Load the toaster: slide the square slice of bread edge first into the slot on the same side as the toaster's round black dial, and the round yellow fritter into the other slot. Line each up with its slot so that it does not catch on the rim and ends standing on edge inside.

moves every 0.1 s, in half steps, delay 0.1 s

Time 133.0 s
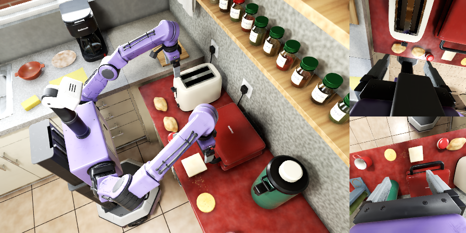C558 R515700337500600500460500592094e453682294 L486700443500600500540500408094e413686437

hold
R500496500 L500496500e500496500
R500488500e500488500 L500488500e500488500
R500476500e500476500 L500476500e500476500
R498464500e500464500 L500462500e500464500
R498450500e498452502 L500450500e506458499
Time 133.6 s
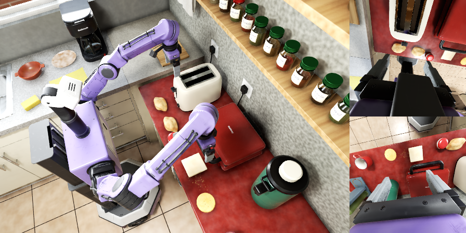C558 R515697337500600500460500592094e453679294 L486698443500600500540500408094e413683437

R498438500e499444506 L500438500e514464499
R500436500e497442508 L500436500e516464497
R500438500e499444508 L500438502e512460497
R500444500e498446504 L500444500e504452500
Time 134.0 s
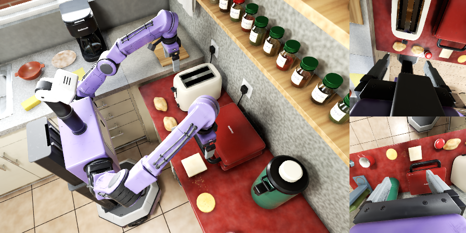C558 R514688337500600500460500592094e453671295 L486688443500600500540500408094e415678437

R500446500e500448500 L500446500e500448500
R500448500e500448500 L500448500e498446500
R500448500e500448500 L500448500e500446500
R500448500e500448500 L500448500e498446500
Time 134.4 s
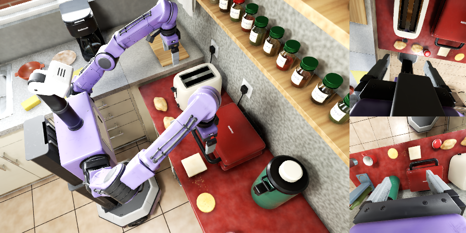C558 R515678337500600500460500592094e453661295 L486679443500600500540500408094e416669437

R500448500e500448498 L500448500e498446500
R500446500e500448500 L500446500e500448500
R500448500e500448498 L500448500e498446500
R500446500e500448500 L500446500e502450500
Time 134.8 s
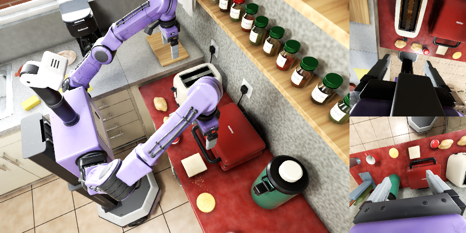C558 R515669337500600500460500592094e453652295 L486669443500600500540500408094e415659437

R498450500e500448498 L500448500e498446500
R500448500e500448498 L500448500e500448500
R500450500e500450498 L500450500e496444500
R500456500e501452494 L500454500e488436501
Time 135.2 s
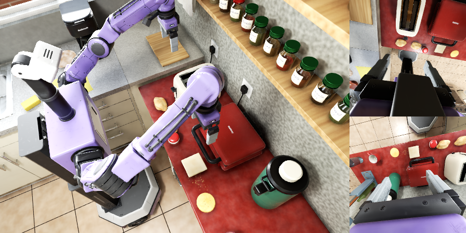C558 R515658337500600500460500592094e453640295 L486659443500600500540500408094e415647437

R498468500e503462490 L500466500e482438504
R498480500e503476492 L500480502e488460503
Le494484501
hold
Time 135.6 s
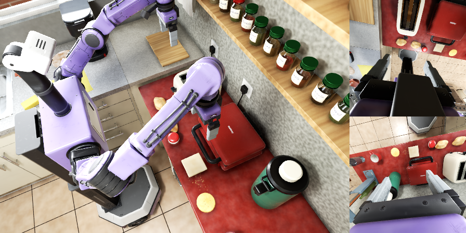C558 R514653337500600500460500592094e453635293 L486653443500600500540500408094e413639437

L500500500
hold
hold
hold
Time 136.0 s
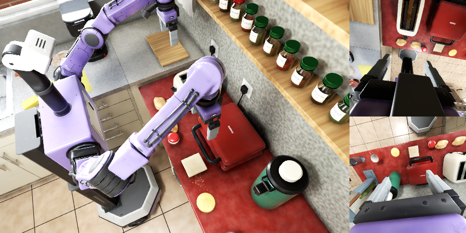C558 R515653337500600500460500592094e453635293 L487653443500600500540500408094e413639437

R500502500
R504514500494498501500
R508534499486494503500
R510558497474488504500
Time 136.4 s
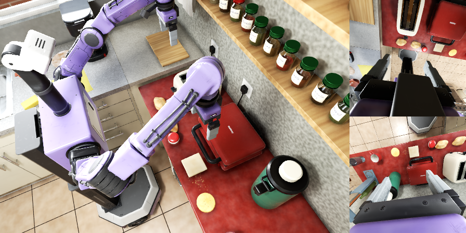C558 R515654337500600498460502591094e454635294 L486653443500600500540500408094e413639437

R512582495464484505500
R513606491455478508500
R511628485445470513500e532520523
R508644477437460516500e536526525
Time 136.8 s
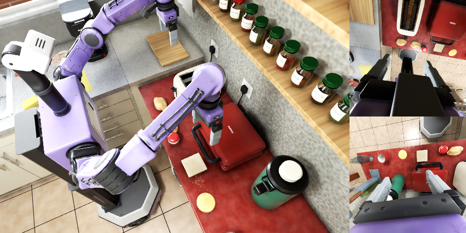C558 R517670335497597475450520584094e458637297 L486653443500600500540500408094e413639437

R501658468432452520500e539530529
R492666461428444527500e541532530
R480672454425434533500e543538534
R465672449423424541500e545544534
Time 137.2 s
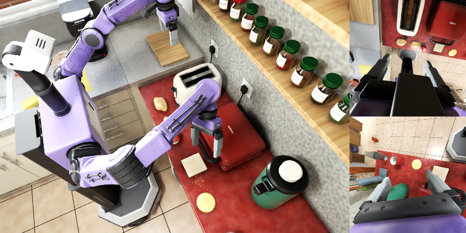C558 R517694331497581441428539557094e463642301 L487653443500600500540500408094e413639437

R455670446426414547500e543550534
R459660444427400553500e539548533
R497632450427374555500e528538526
R558584479430354551500e507508513
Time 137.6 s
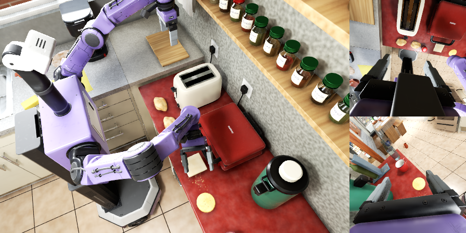C558 R510728320524543413404522484094e472652308 L486653444500600500540500408094e413640437

R602534519434348544500
R612498556435352538500
R595478578432362530500
R568472586428372525500
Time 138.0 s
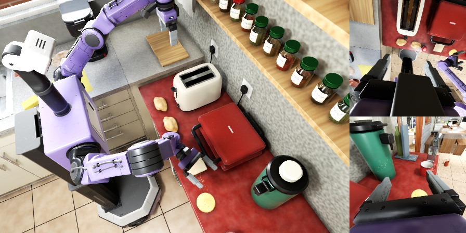C558 R527735323582528450455476414094e469647308 L486653443500600500540500408094e413640437

R542472581426382521500
R516476569421392517500
R493486553421400513500
R475496534423410511500e445456475
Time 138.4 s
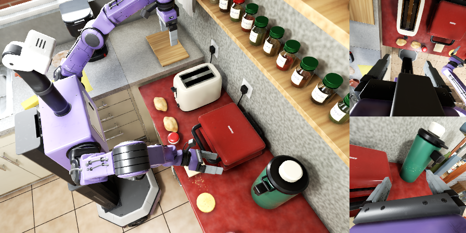C558 R533731336595530504523435428094e460638304 L486653443500600500540500408094e413640437

R461508518426418509500e449464471
R454516502430428508500e453470472
R449522489436438508500e456474476
R452522480442448507500e460478480
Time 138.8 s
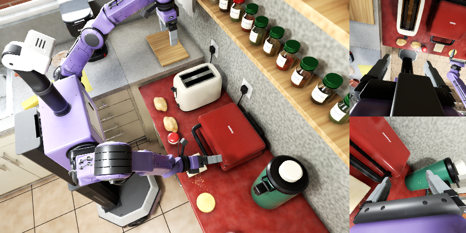C558 R526733339583545532552416483094e452632299 L486653443500600500540500408094e413639437

R456522476452456506500
R464518477460466506500
R472514480470474505500
R483510486480484504500
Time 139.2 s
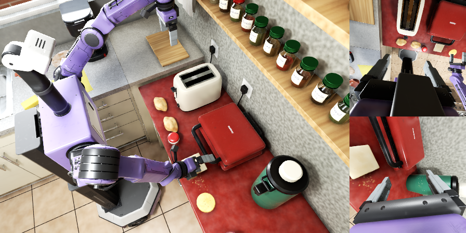C558 R519737336573557537555418518094e447630297 L486653443500600500540500408094e413639437

R491506493
R496502496
R498500500500500500500
hold
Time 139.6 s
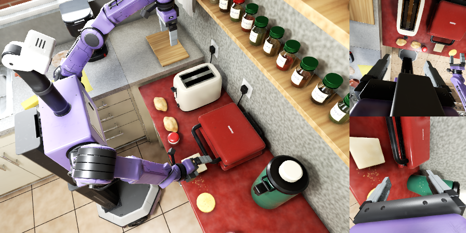C558 R517738334569562537554421529094e445629297 L486653443500600500540500408094e413639437

hold
R498506504502498498460 L491496507
R497516510504494496460 L482490518
R494532521505488491460 L463480534
R489546531509484489488 L446472549
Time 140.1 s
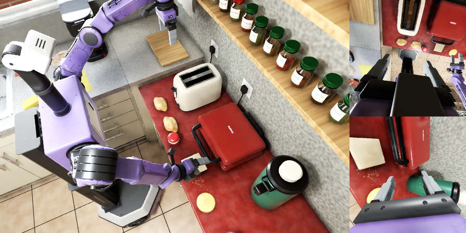C558 R517739335569561539553420529056e447630296 L485653445500600500540500408094e412638438

R484562542513478485500 L428462567
R481574552516474482500 L419458576
R479580554516472480500 L420458574
R477582554516472480500 L430464565
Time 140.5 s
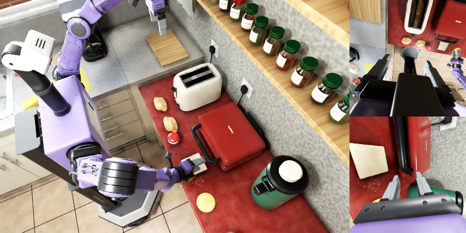C558 R514751343568550553541413530044e463647289 L472646457501600500540500408094e397629445

R478574548516474480500 L448474547
R482564540514478483500 L465482531
R488546527511484487500 L481490516
R492530517505488493500 L491496507
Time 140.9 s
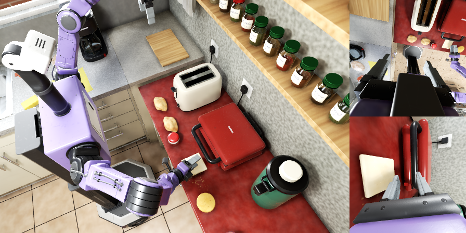C558 R511764352564537567526407526044e472667284 L464641465501600500540500408094e392627448

R495514511
R496506504502496498500 L498500502
hold
R500500500500500500500
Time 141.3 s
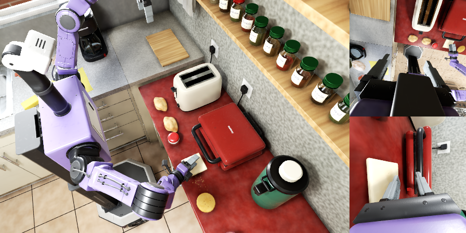C558 R510767353562534570523406526044e473670284 L463641466500600500540500408094e391627448

hold
hold
hold
R500514502
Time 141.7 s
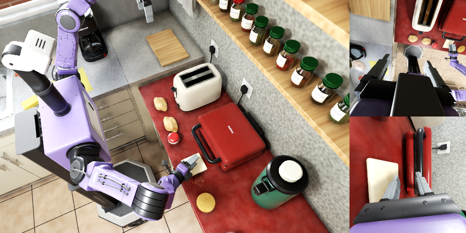C558 R510767353562534570523406526044e473670284 L463641466500600500540500408094e392627448

R504526502
R504534502
R502530500
R494522497
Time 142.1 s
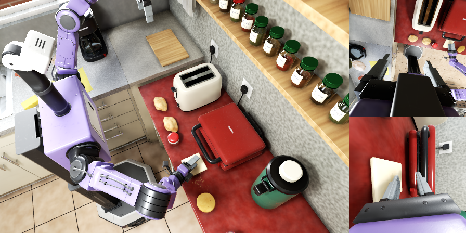C558 R511772354562534570523406526044e475674285 L463641466500600500540500408094e392627448

R485512493502500498500
R468504485504500498500
R452502478506500495500
R439502471506500495500
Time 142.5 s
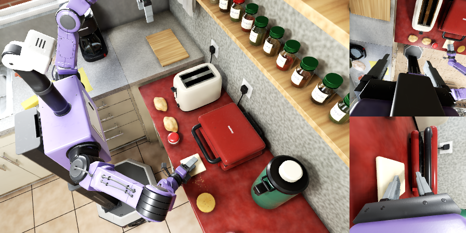C558 R507773352563532571521405524043e475677284 L463641466500600500540500408094e392627448

R437502470505500493500
R435500470507500493500
R437500472508498495500
R448500477506498495500
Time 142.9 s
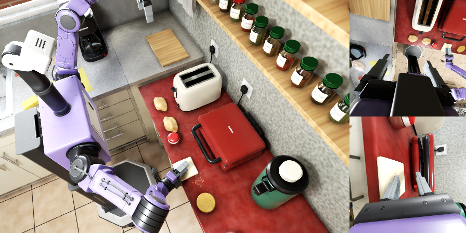C558 R495773347564526572517403520043e471682275 L463641466500600500540500408094e392627448

R460500482504498498500
R473488486506496495500
R477476488510490495500e482496480
R459472486513486493500
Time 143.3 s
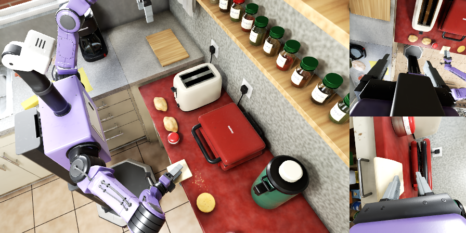C558 R490772344564523574515403517044e469683272 L463641466500600500540500408094e392627448

R432480480513486491500
R411492476513486491500
R409504474513486491500
R434526482513484491500
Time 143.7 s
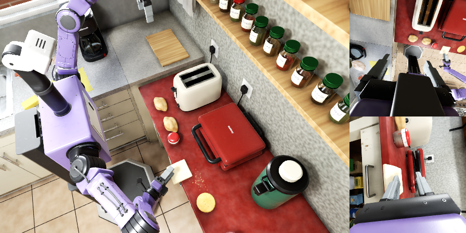C558 R476769340557512581508401510044e463686264 L463641466500600500540500408094e392627448

R465546487513486491500e469572473
R493560493513486491500e503578510
R510564499511486491500
R527546512510490495500
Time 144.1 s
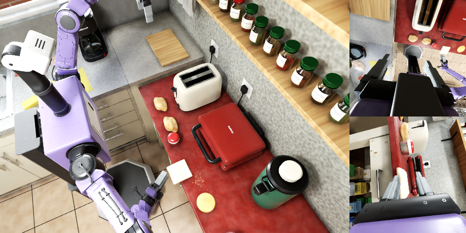C558 R472778338550502586501400502044e462699264 L463641466500600500540500408094e392627448

R540524520
R542506520
R536500517498500500500
R521500510
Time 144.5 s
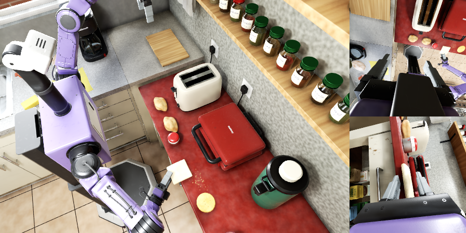C558 R479781342548500588500400500044e466702270 L463641466500600500540500408094e392627448

hold
hold
hold
hold
R500498500500500500464
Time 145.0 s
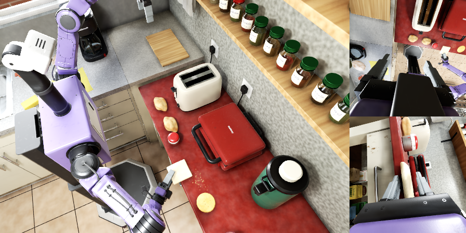C558 R480781342548500588500400500044e467702270 L463641466500600500540500408094e392627448

hold
R500500500
hold
R500498500
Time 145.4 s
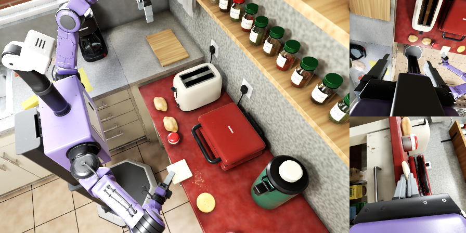C558 R480781342548500588500400500007e467701270 L463641466500600500540500408094e392627448

R500490502500500500497
R502476504502500500500
R507458507508500501500
R511436513514502505500
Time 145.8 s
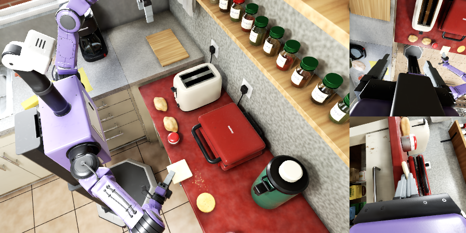C558 R481779342548500588500400500005e466699268 L463641466500600500540500408094e392627448

R518414522523504510500
R523398534529506513500e479458472
R528388544536506517500
R531386551536508521500
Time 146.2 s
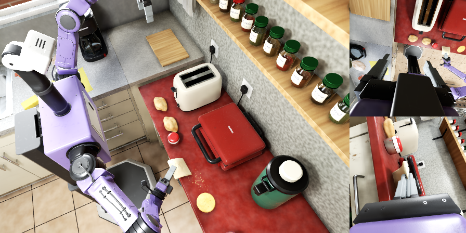C558 R484763347551491585506401485005e463692264 L463641466500600500540500408094e392627448

R533386557536508525500
R534390565533508527500
R537398571531510529500
R537404577527510532500
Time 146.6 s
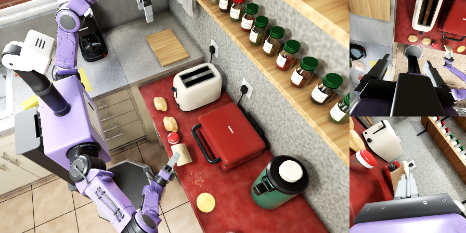C558 R490746356556482580518408466005e463686265 L463641466500600500540500408094e392627448

R538410581523512534500
R533426573517510533500
R518456547
R508482519
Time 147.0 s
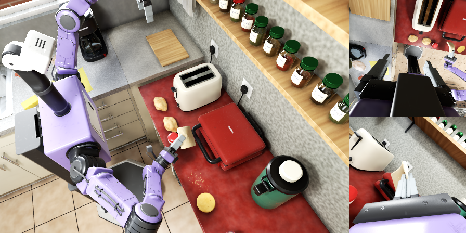C558 R497728371566483573534420450005e468677273 L463641466500600500540500408094e392627448

hold
hold
hold
hold
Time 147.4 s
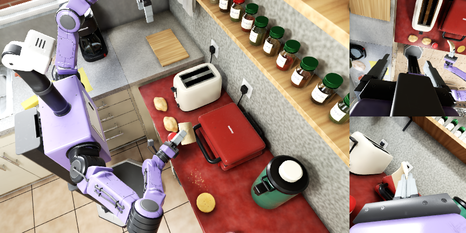C558 R498727372567483573535421450005e469677273 L463641466500600500540500408094e392627448

hold
hold
hold
hold
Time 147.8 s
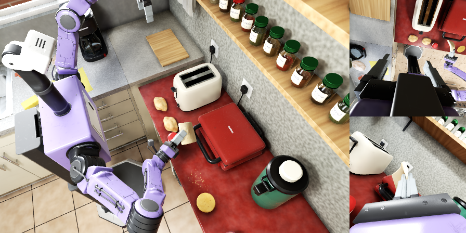C558 R498727372567483573535421450005e469677273 L463641466500600500540500408094e392627448

hold
hold
hold
hold
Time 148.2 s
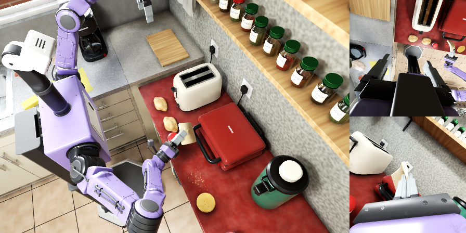C558 R498727372567483573535421450005e469677273 L463641466500600500540500408094e392627448

R500498502
R503494508500502504500
R508488519501504508500
R516480539503506516500
R521470558504508524500
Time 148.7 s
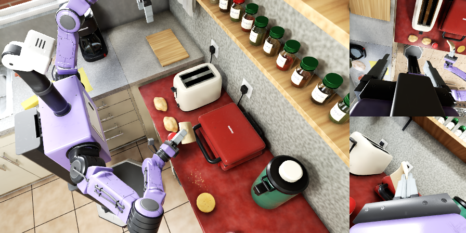C558 R498726373568485572536422449005e469676274 L463641466500600500540500408094e392627448

R527462578505512534500
R532456591503514538500
R533454597504516542500
R533454599504518542500
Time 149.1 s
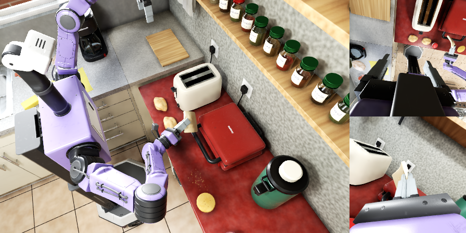C558 R504719388575497566547432444005e475667289 L463641466500600500540500408094e392627448

R531456598504518544500
R531458598504518544500
R531460596504518544500
R531462596504518542500
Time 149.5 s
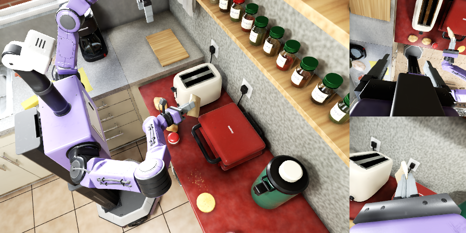C558 R510712405580516558556447436005e476660304 L463641466500600500540500408094e392627448

R529464594504520542500
R529468594502520542500
R526472590502520542500
R524476586502520542500
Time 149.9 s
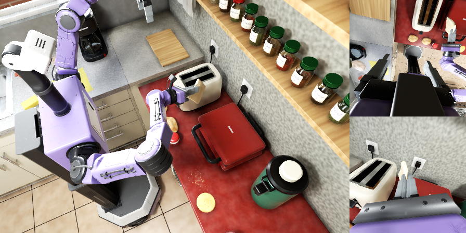C558 R516706422580536548559464428005e476657319 L463641466500600500540500408094e392627448

R522482582502522540500
R519488579502522540500
R517494575501524538500
R514502569501524538500
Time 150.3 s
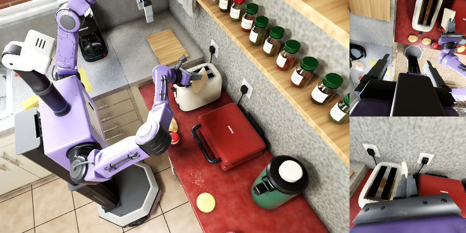C558 R519703435576553539557477421005e475658331 L463641466500600500540500408094e392627448

R510510563501524538500
R505516556501524538500
R500520546501522536500
R496520539503520530500
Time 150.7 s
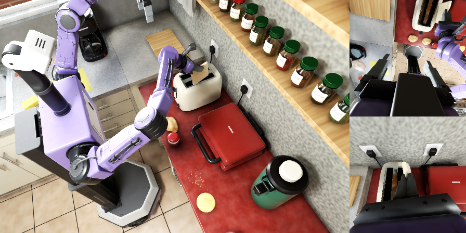C558 R521705448564571528547492412005e469665352 L463641466500600500540500408094e392627448

R494516527502514522500
R495512516501510514500
R499506506501506508500
hold
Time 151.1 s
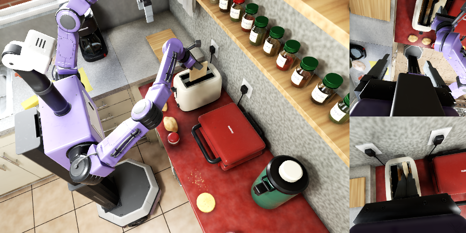C558 R520708453556579524540499408005e465669359 L463641466500600500540500408094e392627448

hold
hold
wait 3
R500504502
R498510502
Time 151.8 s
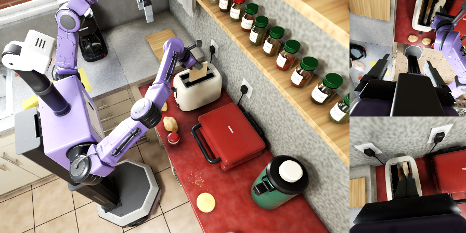C558 R520708453556580523539500408005e465669359 L463641466500600500540500408094e392627448

R498522504
R499530506
R498542504
R498548502
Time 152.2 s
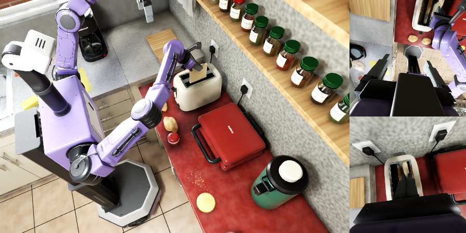C558 R520713454556580523539500408005e465671360 L463641466500600500540500408094e392627448

R498554500
R500556500
R500558500
R500554500
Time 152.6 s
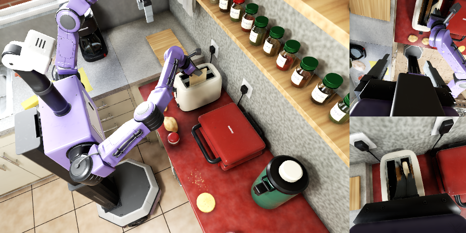C558 R520723454556580523539500408005e467675360 L463641466500600500540500408094e392627448

R500544500
R500534500
R498522498
R498512498
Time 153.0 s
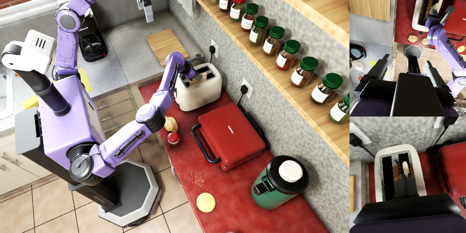C558 R520730454556580523539500408005e468678360 L463641466500600500540500408094e392627448

R500506500
R500502500
hold
hold
hold
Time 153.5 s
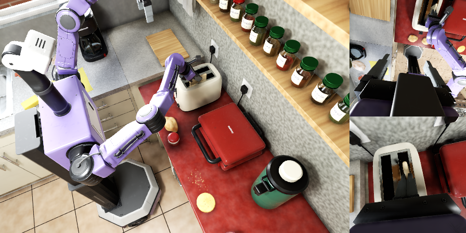C558 R520731454556580523539500408005e468679360 L463641466500600500540500408094e392627448

R498492498500500500540
R496484498
R493470495
R491460489500498496500
R489452473497498490500
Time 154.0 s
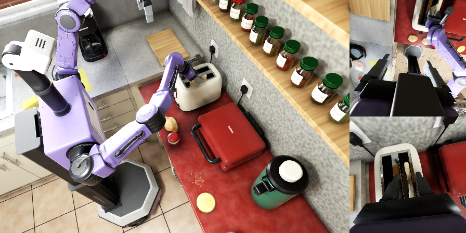C558 R519729454556580523539500408045e468677359 L463641466500600500540500408094e392627448

R488452455495494484500
R490458431492492477500
R492472410487488471500
R494488394483486467500
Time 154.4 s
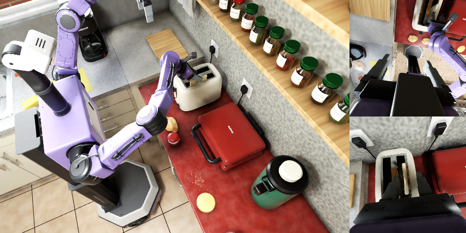C558 R517720445563574523542492410045e472666347 L463641466500600500540500408094e392627448

R498502386481484466500
R499510384479482466500
R501516381477480466500
R501518381477480466500
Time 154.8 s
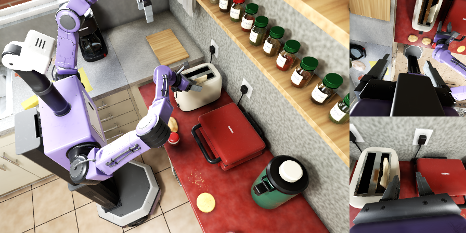C558 R516719425575562523548472417045e474658331 L463641466500600500540500408094e392627448

R501522381477480466500
R503524379475478466500
R503528379475478468500
R505530379475478468500
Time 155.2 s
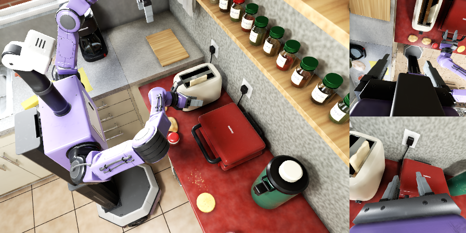C558 R516723407583550525550453427045e474653320 L463641466500600500540500408094e392627448

R505532379475478470500
R505532379473478470500
R503534381473478470500
R503538381473476472500
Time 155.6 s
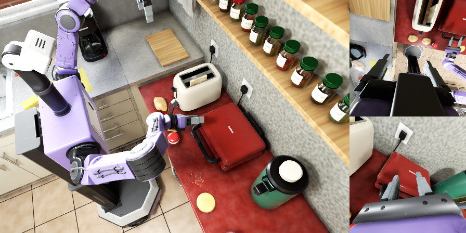C558 R517729382588537531548431446045e471651302 L463641466500600500540500408094e392627448

R503540383474476474500
R505542383474476474500
R506544385474474474500
R508548385474474476500
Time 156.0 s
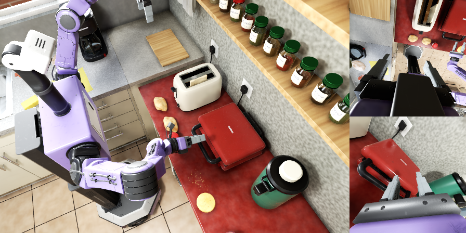C558 R518736361588528539542416465045e467653289 L463641466500600500540500408094e392627448

R506550387474474478500
R508554389472472480500
R508556391472470482500
R510560391472470484500e496516478
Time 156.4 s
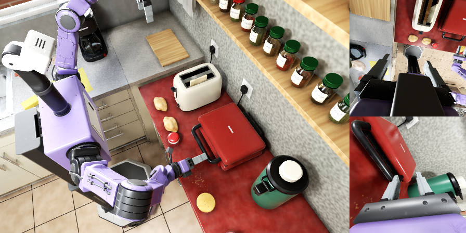C558 R518743344584524548536408483045e464655281 L463641466500600500540500408094e392627448

R508562393473468486500
R510566395473468488500
R511568399475466492500
R512566407478468496500
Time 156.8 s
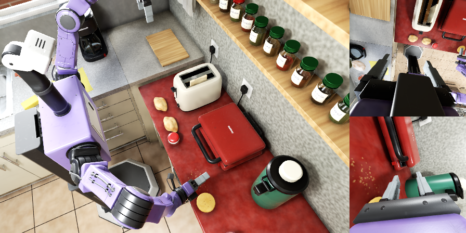C558 R520756322574527561527404508045e465660276 L463641466500600500540500408094e392627448

R509558421480472498500
R507544441484478499500
R504530461488486499500
R502516482
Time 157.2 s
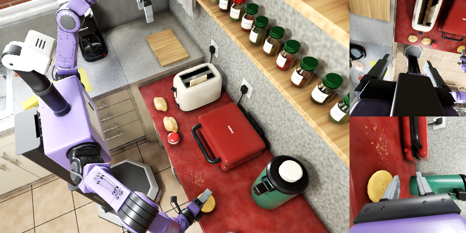C558 R522766308564533570523406524045e467666275 L463641466500600500540500408094e392627448

R501506494
hold
R500500500500500500500
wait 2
R500512502
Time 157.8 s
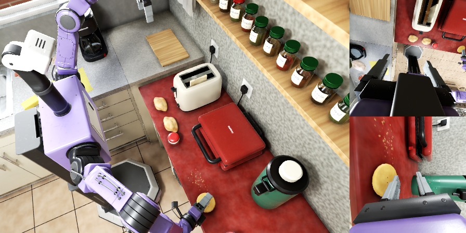C558 R522767307562534570523406526045e467667275 L463641466500600500540500408094e392627448

R500522502
R500528500
R500526498
R494518497
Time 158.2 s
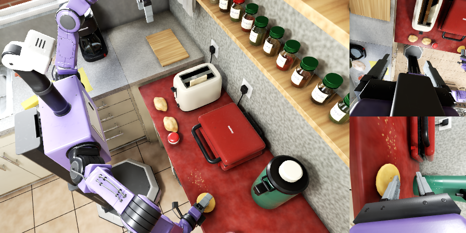C558 R522771307563534570523406526045e468671274 L463641466500600500540500408094e392627448

R485510493502500498500
R469504487506500495500
R456504480508500495500e477514466
R447504475507500493500
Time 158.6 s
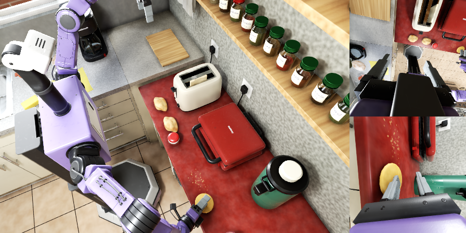C558 R519772306563531571521405524044e467673272 L463641466500600500540500408094e392627448

R447502475507500493500
R454502478507500493500
R464500483506498495500
R477490488508498495500
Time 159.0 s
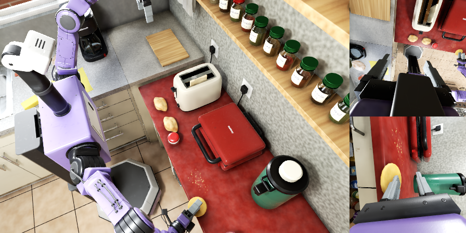C558 R510772301565525572517403519044e462675266 L463641466500600500540500408094e392627448

R479480492509496493500
R462478497511496491500
R436482502511496489500
R418492506513498489500
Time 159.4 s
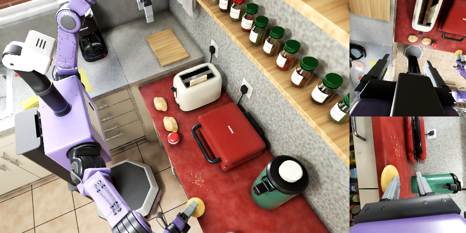C558 R505769300564518575512402514045e460676264 L463641466500600500540500408094e392627448

R416502506513498491500
R438526504513496491500
R464550501513496491500
R492564497513496489500
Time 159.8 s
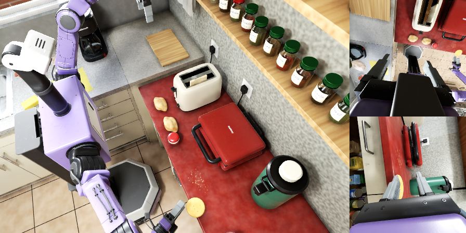C558 R491772302563507577505400505045e453685256 L463641466500600500540500408094e392627448

R508562495511496491500
R522542496
R532520499502500498500
R534504503
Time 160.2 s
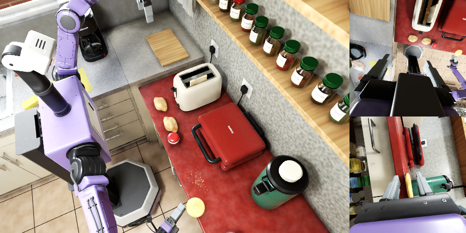C558 R494781301562500578500400500045e440700249 L463641465500600500540500408094e392627448

R530500503
hold
R508500499
hold
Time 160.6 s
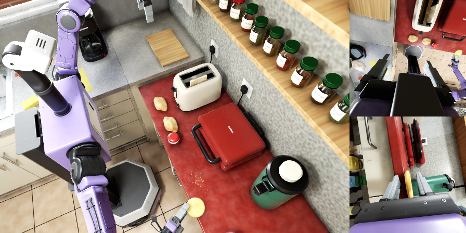C558 R498781301562500578500400500045e439701249 L463641466500600500540500408094e392627448

hold
hold
R500500502500500500464
hold
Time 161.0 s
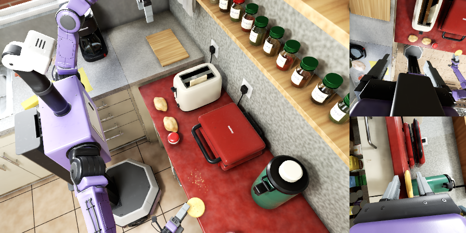C558 R498781301563500578500400500045e439701249 L463641466500600500540500408094e392627448

hold
hold
hold
R500492500
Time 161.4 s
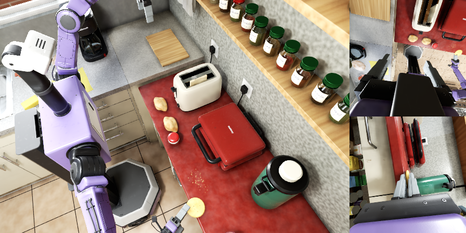C558 R498781301563500578500400500009e439701249 L463641466500600500540500408094e392627448

R500484504
R503466512506498499500
R504448522512498499500
R506426540520498500500e544450518
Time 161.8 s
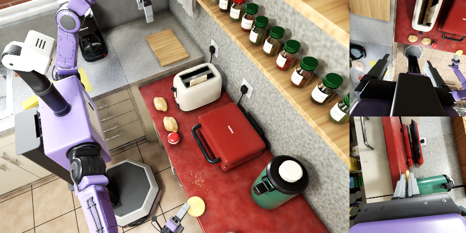C558 R499777302562499578500400498009e441698250 L463641466500600500540500408094e392627448

R505412556526498504500e542444524
R509400572533498505500e538446525
R507400582535500509500e530452521
R510402587535500511500
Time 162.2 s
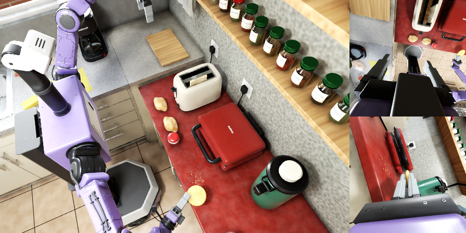C558 R500759314562486577503402479009e451686255 L463641466500600500540500408094e392626448

R510406591534502515500
R511410593532502517500
R511414597530504521500
R511418599528504524500
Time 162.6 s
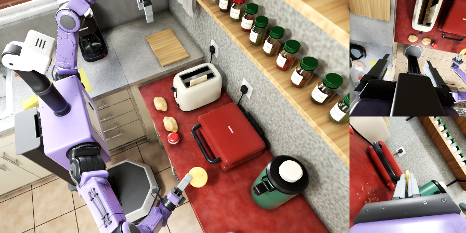C558 R503743331565477572512409460009e455679258 L463641466500600500540500408094e392627448

R511422601526504526500e507486509
R511426603524506526500
R511428603525506528500
R514432605523506530500e515522509
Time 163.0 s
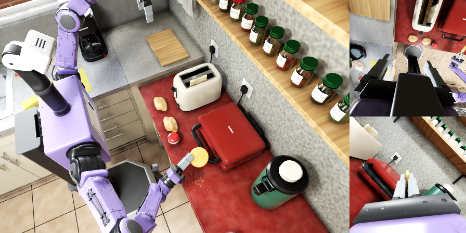C558 R505729349572477566524420445009e456679259 L463641466500600500540500408094e392627448

R514434605521506530500e537506531
R516436607521508532500
R514440611519508534500
R513444615519508534500
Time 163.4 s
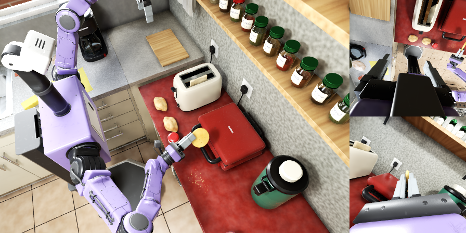C558 R508719366578482560534432435009e461679264 L463641466500600500540500408094e392627448

R513446615517508535500
R513448615517510537500
R513450615518510539500
R511454618518512539500
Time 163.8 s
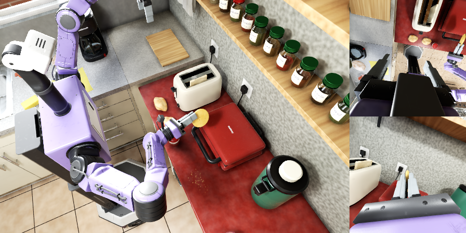C558 R511710386584493555544449426009e473669284 L463641466500600500540500408094e392627448

R511456618516512539500
R511458619514512539500
R511462621514512541500
R511466623514512541500
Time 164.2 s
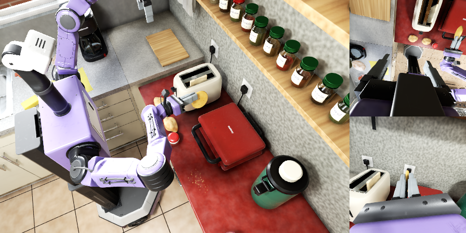C558 R513703407587509548548467419009e477663303 L463641466500600500540500408094e392627448

R509470624514512543500
R507478624512512543500
R505484624508512543500
R506494626506512544500
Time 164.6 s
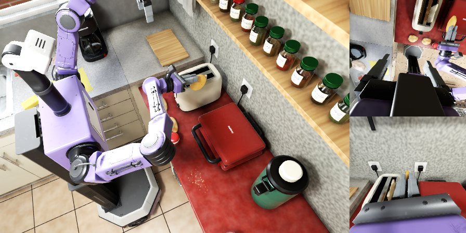C558 R514698432585531542548488413009e478663327 L463641466500600500540500408094e392627448

R504502626502512544500
R499520623498512542500
R496532615494510541500
R493544599491508537500
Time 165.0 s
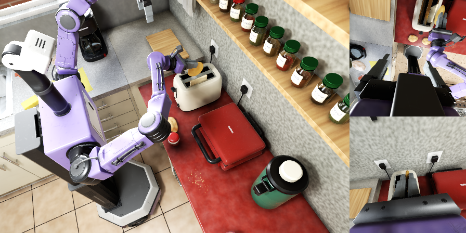C558 R514700451578550537543499410009e474667344 L463641466500600500540500408094e392627448

R493548581489506531500
R493544555490504521500
R497534532491502513500
R499520514
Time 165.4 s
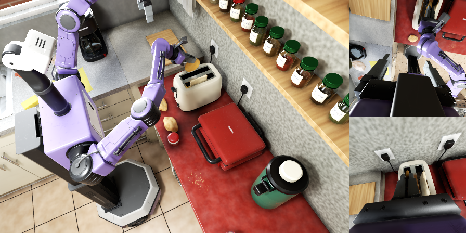C558 R512708466568566530540500408009e461676366 L463641466500600500540500408094e392627448

R502508504
hold
hold
hold
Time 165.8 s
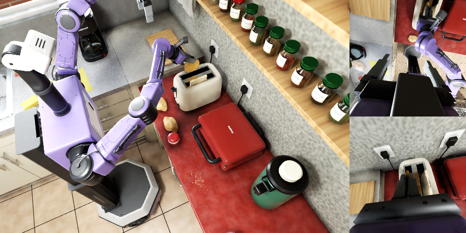C558 R513710467568567530540500408009e460676368 L463641466500600500540500408094e392627448

R500506500
R500514500
R500528500
R502540500
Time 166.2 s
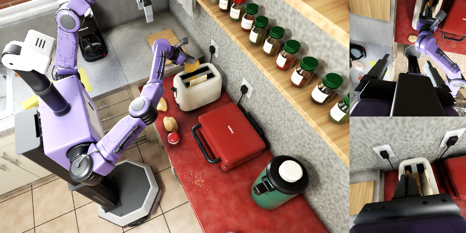C558 R513712467568567530540500408009e461678368 L463641466500600500540500408094e392627448

R500552500
R500560500
R500562500
R500564498
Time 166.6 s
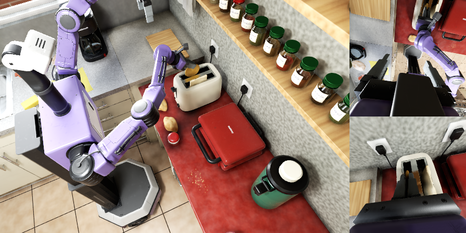C558 R513720467568567530540500408009e461681368 L463641466500600500540500408094e392627448

R500556498
R500546498
R498530500
R498518500
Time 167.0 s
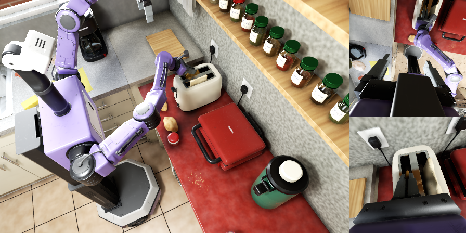C558 R513731467568567530540500408009e462686368 L463641466500600500540500408094e392627448

R498508500
hold
hold
hold
R500496498500500500525
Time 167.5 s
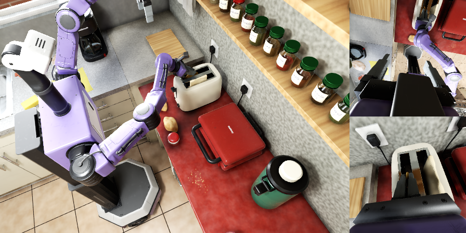C558 R513732467568567530540500408009e462687368 L463641466500600500540500408094e392627448

R498490498
R494478497
R488466495
R481456488
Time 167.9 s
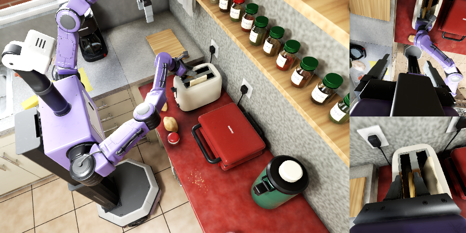C558 R512729466568567530540500408034e463685367 L463641466500600500540500408094e392627448

R470450479
R459444468
R450444458
R441444451
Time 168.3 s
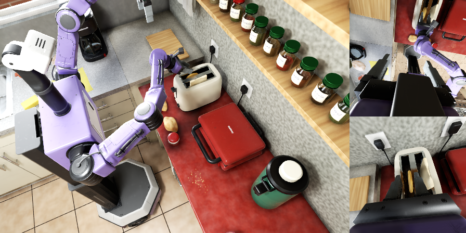C558 R505719461568567530540500408034e466677361 L463641466500600500540500408094e392627448

R437446448
R439452451
R448460459
R463472469
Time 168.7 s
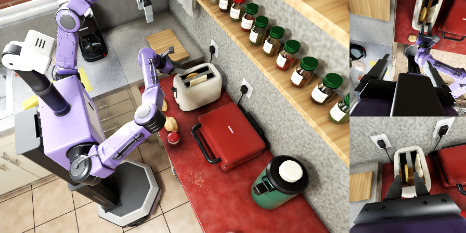C558 R494710453568566530540500408034e469668354 L463641466500600500540500408094e392627448

R476482480
R487492489
hold
hold
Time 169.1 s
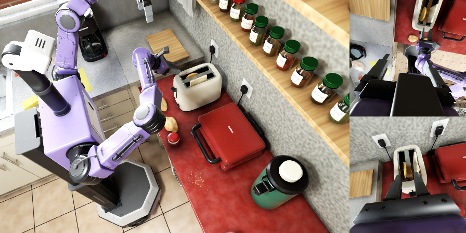C558 R491708450568567530540500408034e469665352 L463641466500600500540500408094e392627448

R500498500
hold
hold
hold
hold
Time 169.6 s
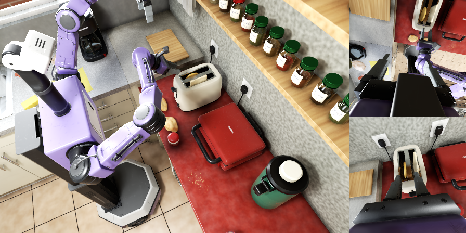C558 R491708450568567530540500408034e469665352 L463641466500600500540500408094e392627448

hold
hold
hold
hold
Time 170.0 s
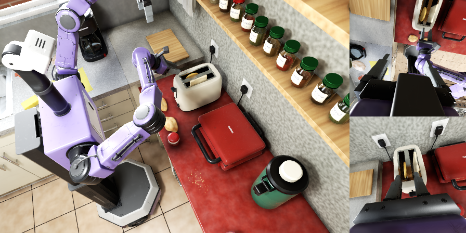C558 R491708450568567530540500408034e469665352 L463641466500600500540500408094e392627448

hold
hold
hold
hold
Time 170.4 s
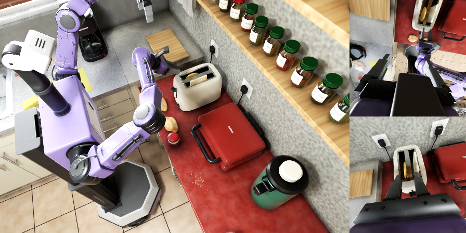C558 R491708450568567530540500408034e469665352 L463641466500600500540500408094e392627448

done
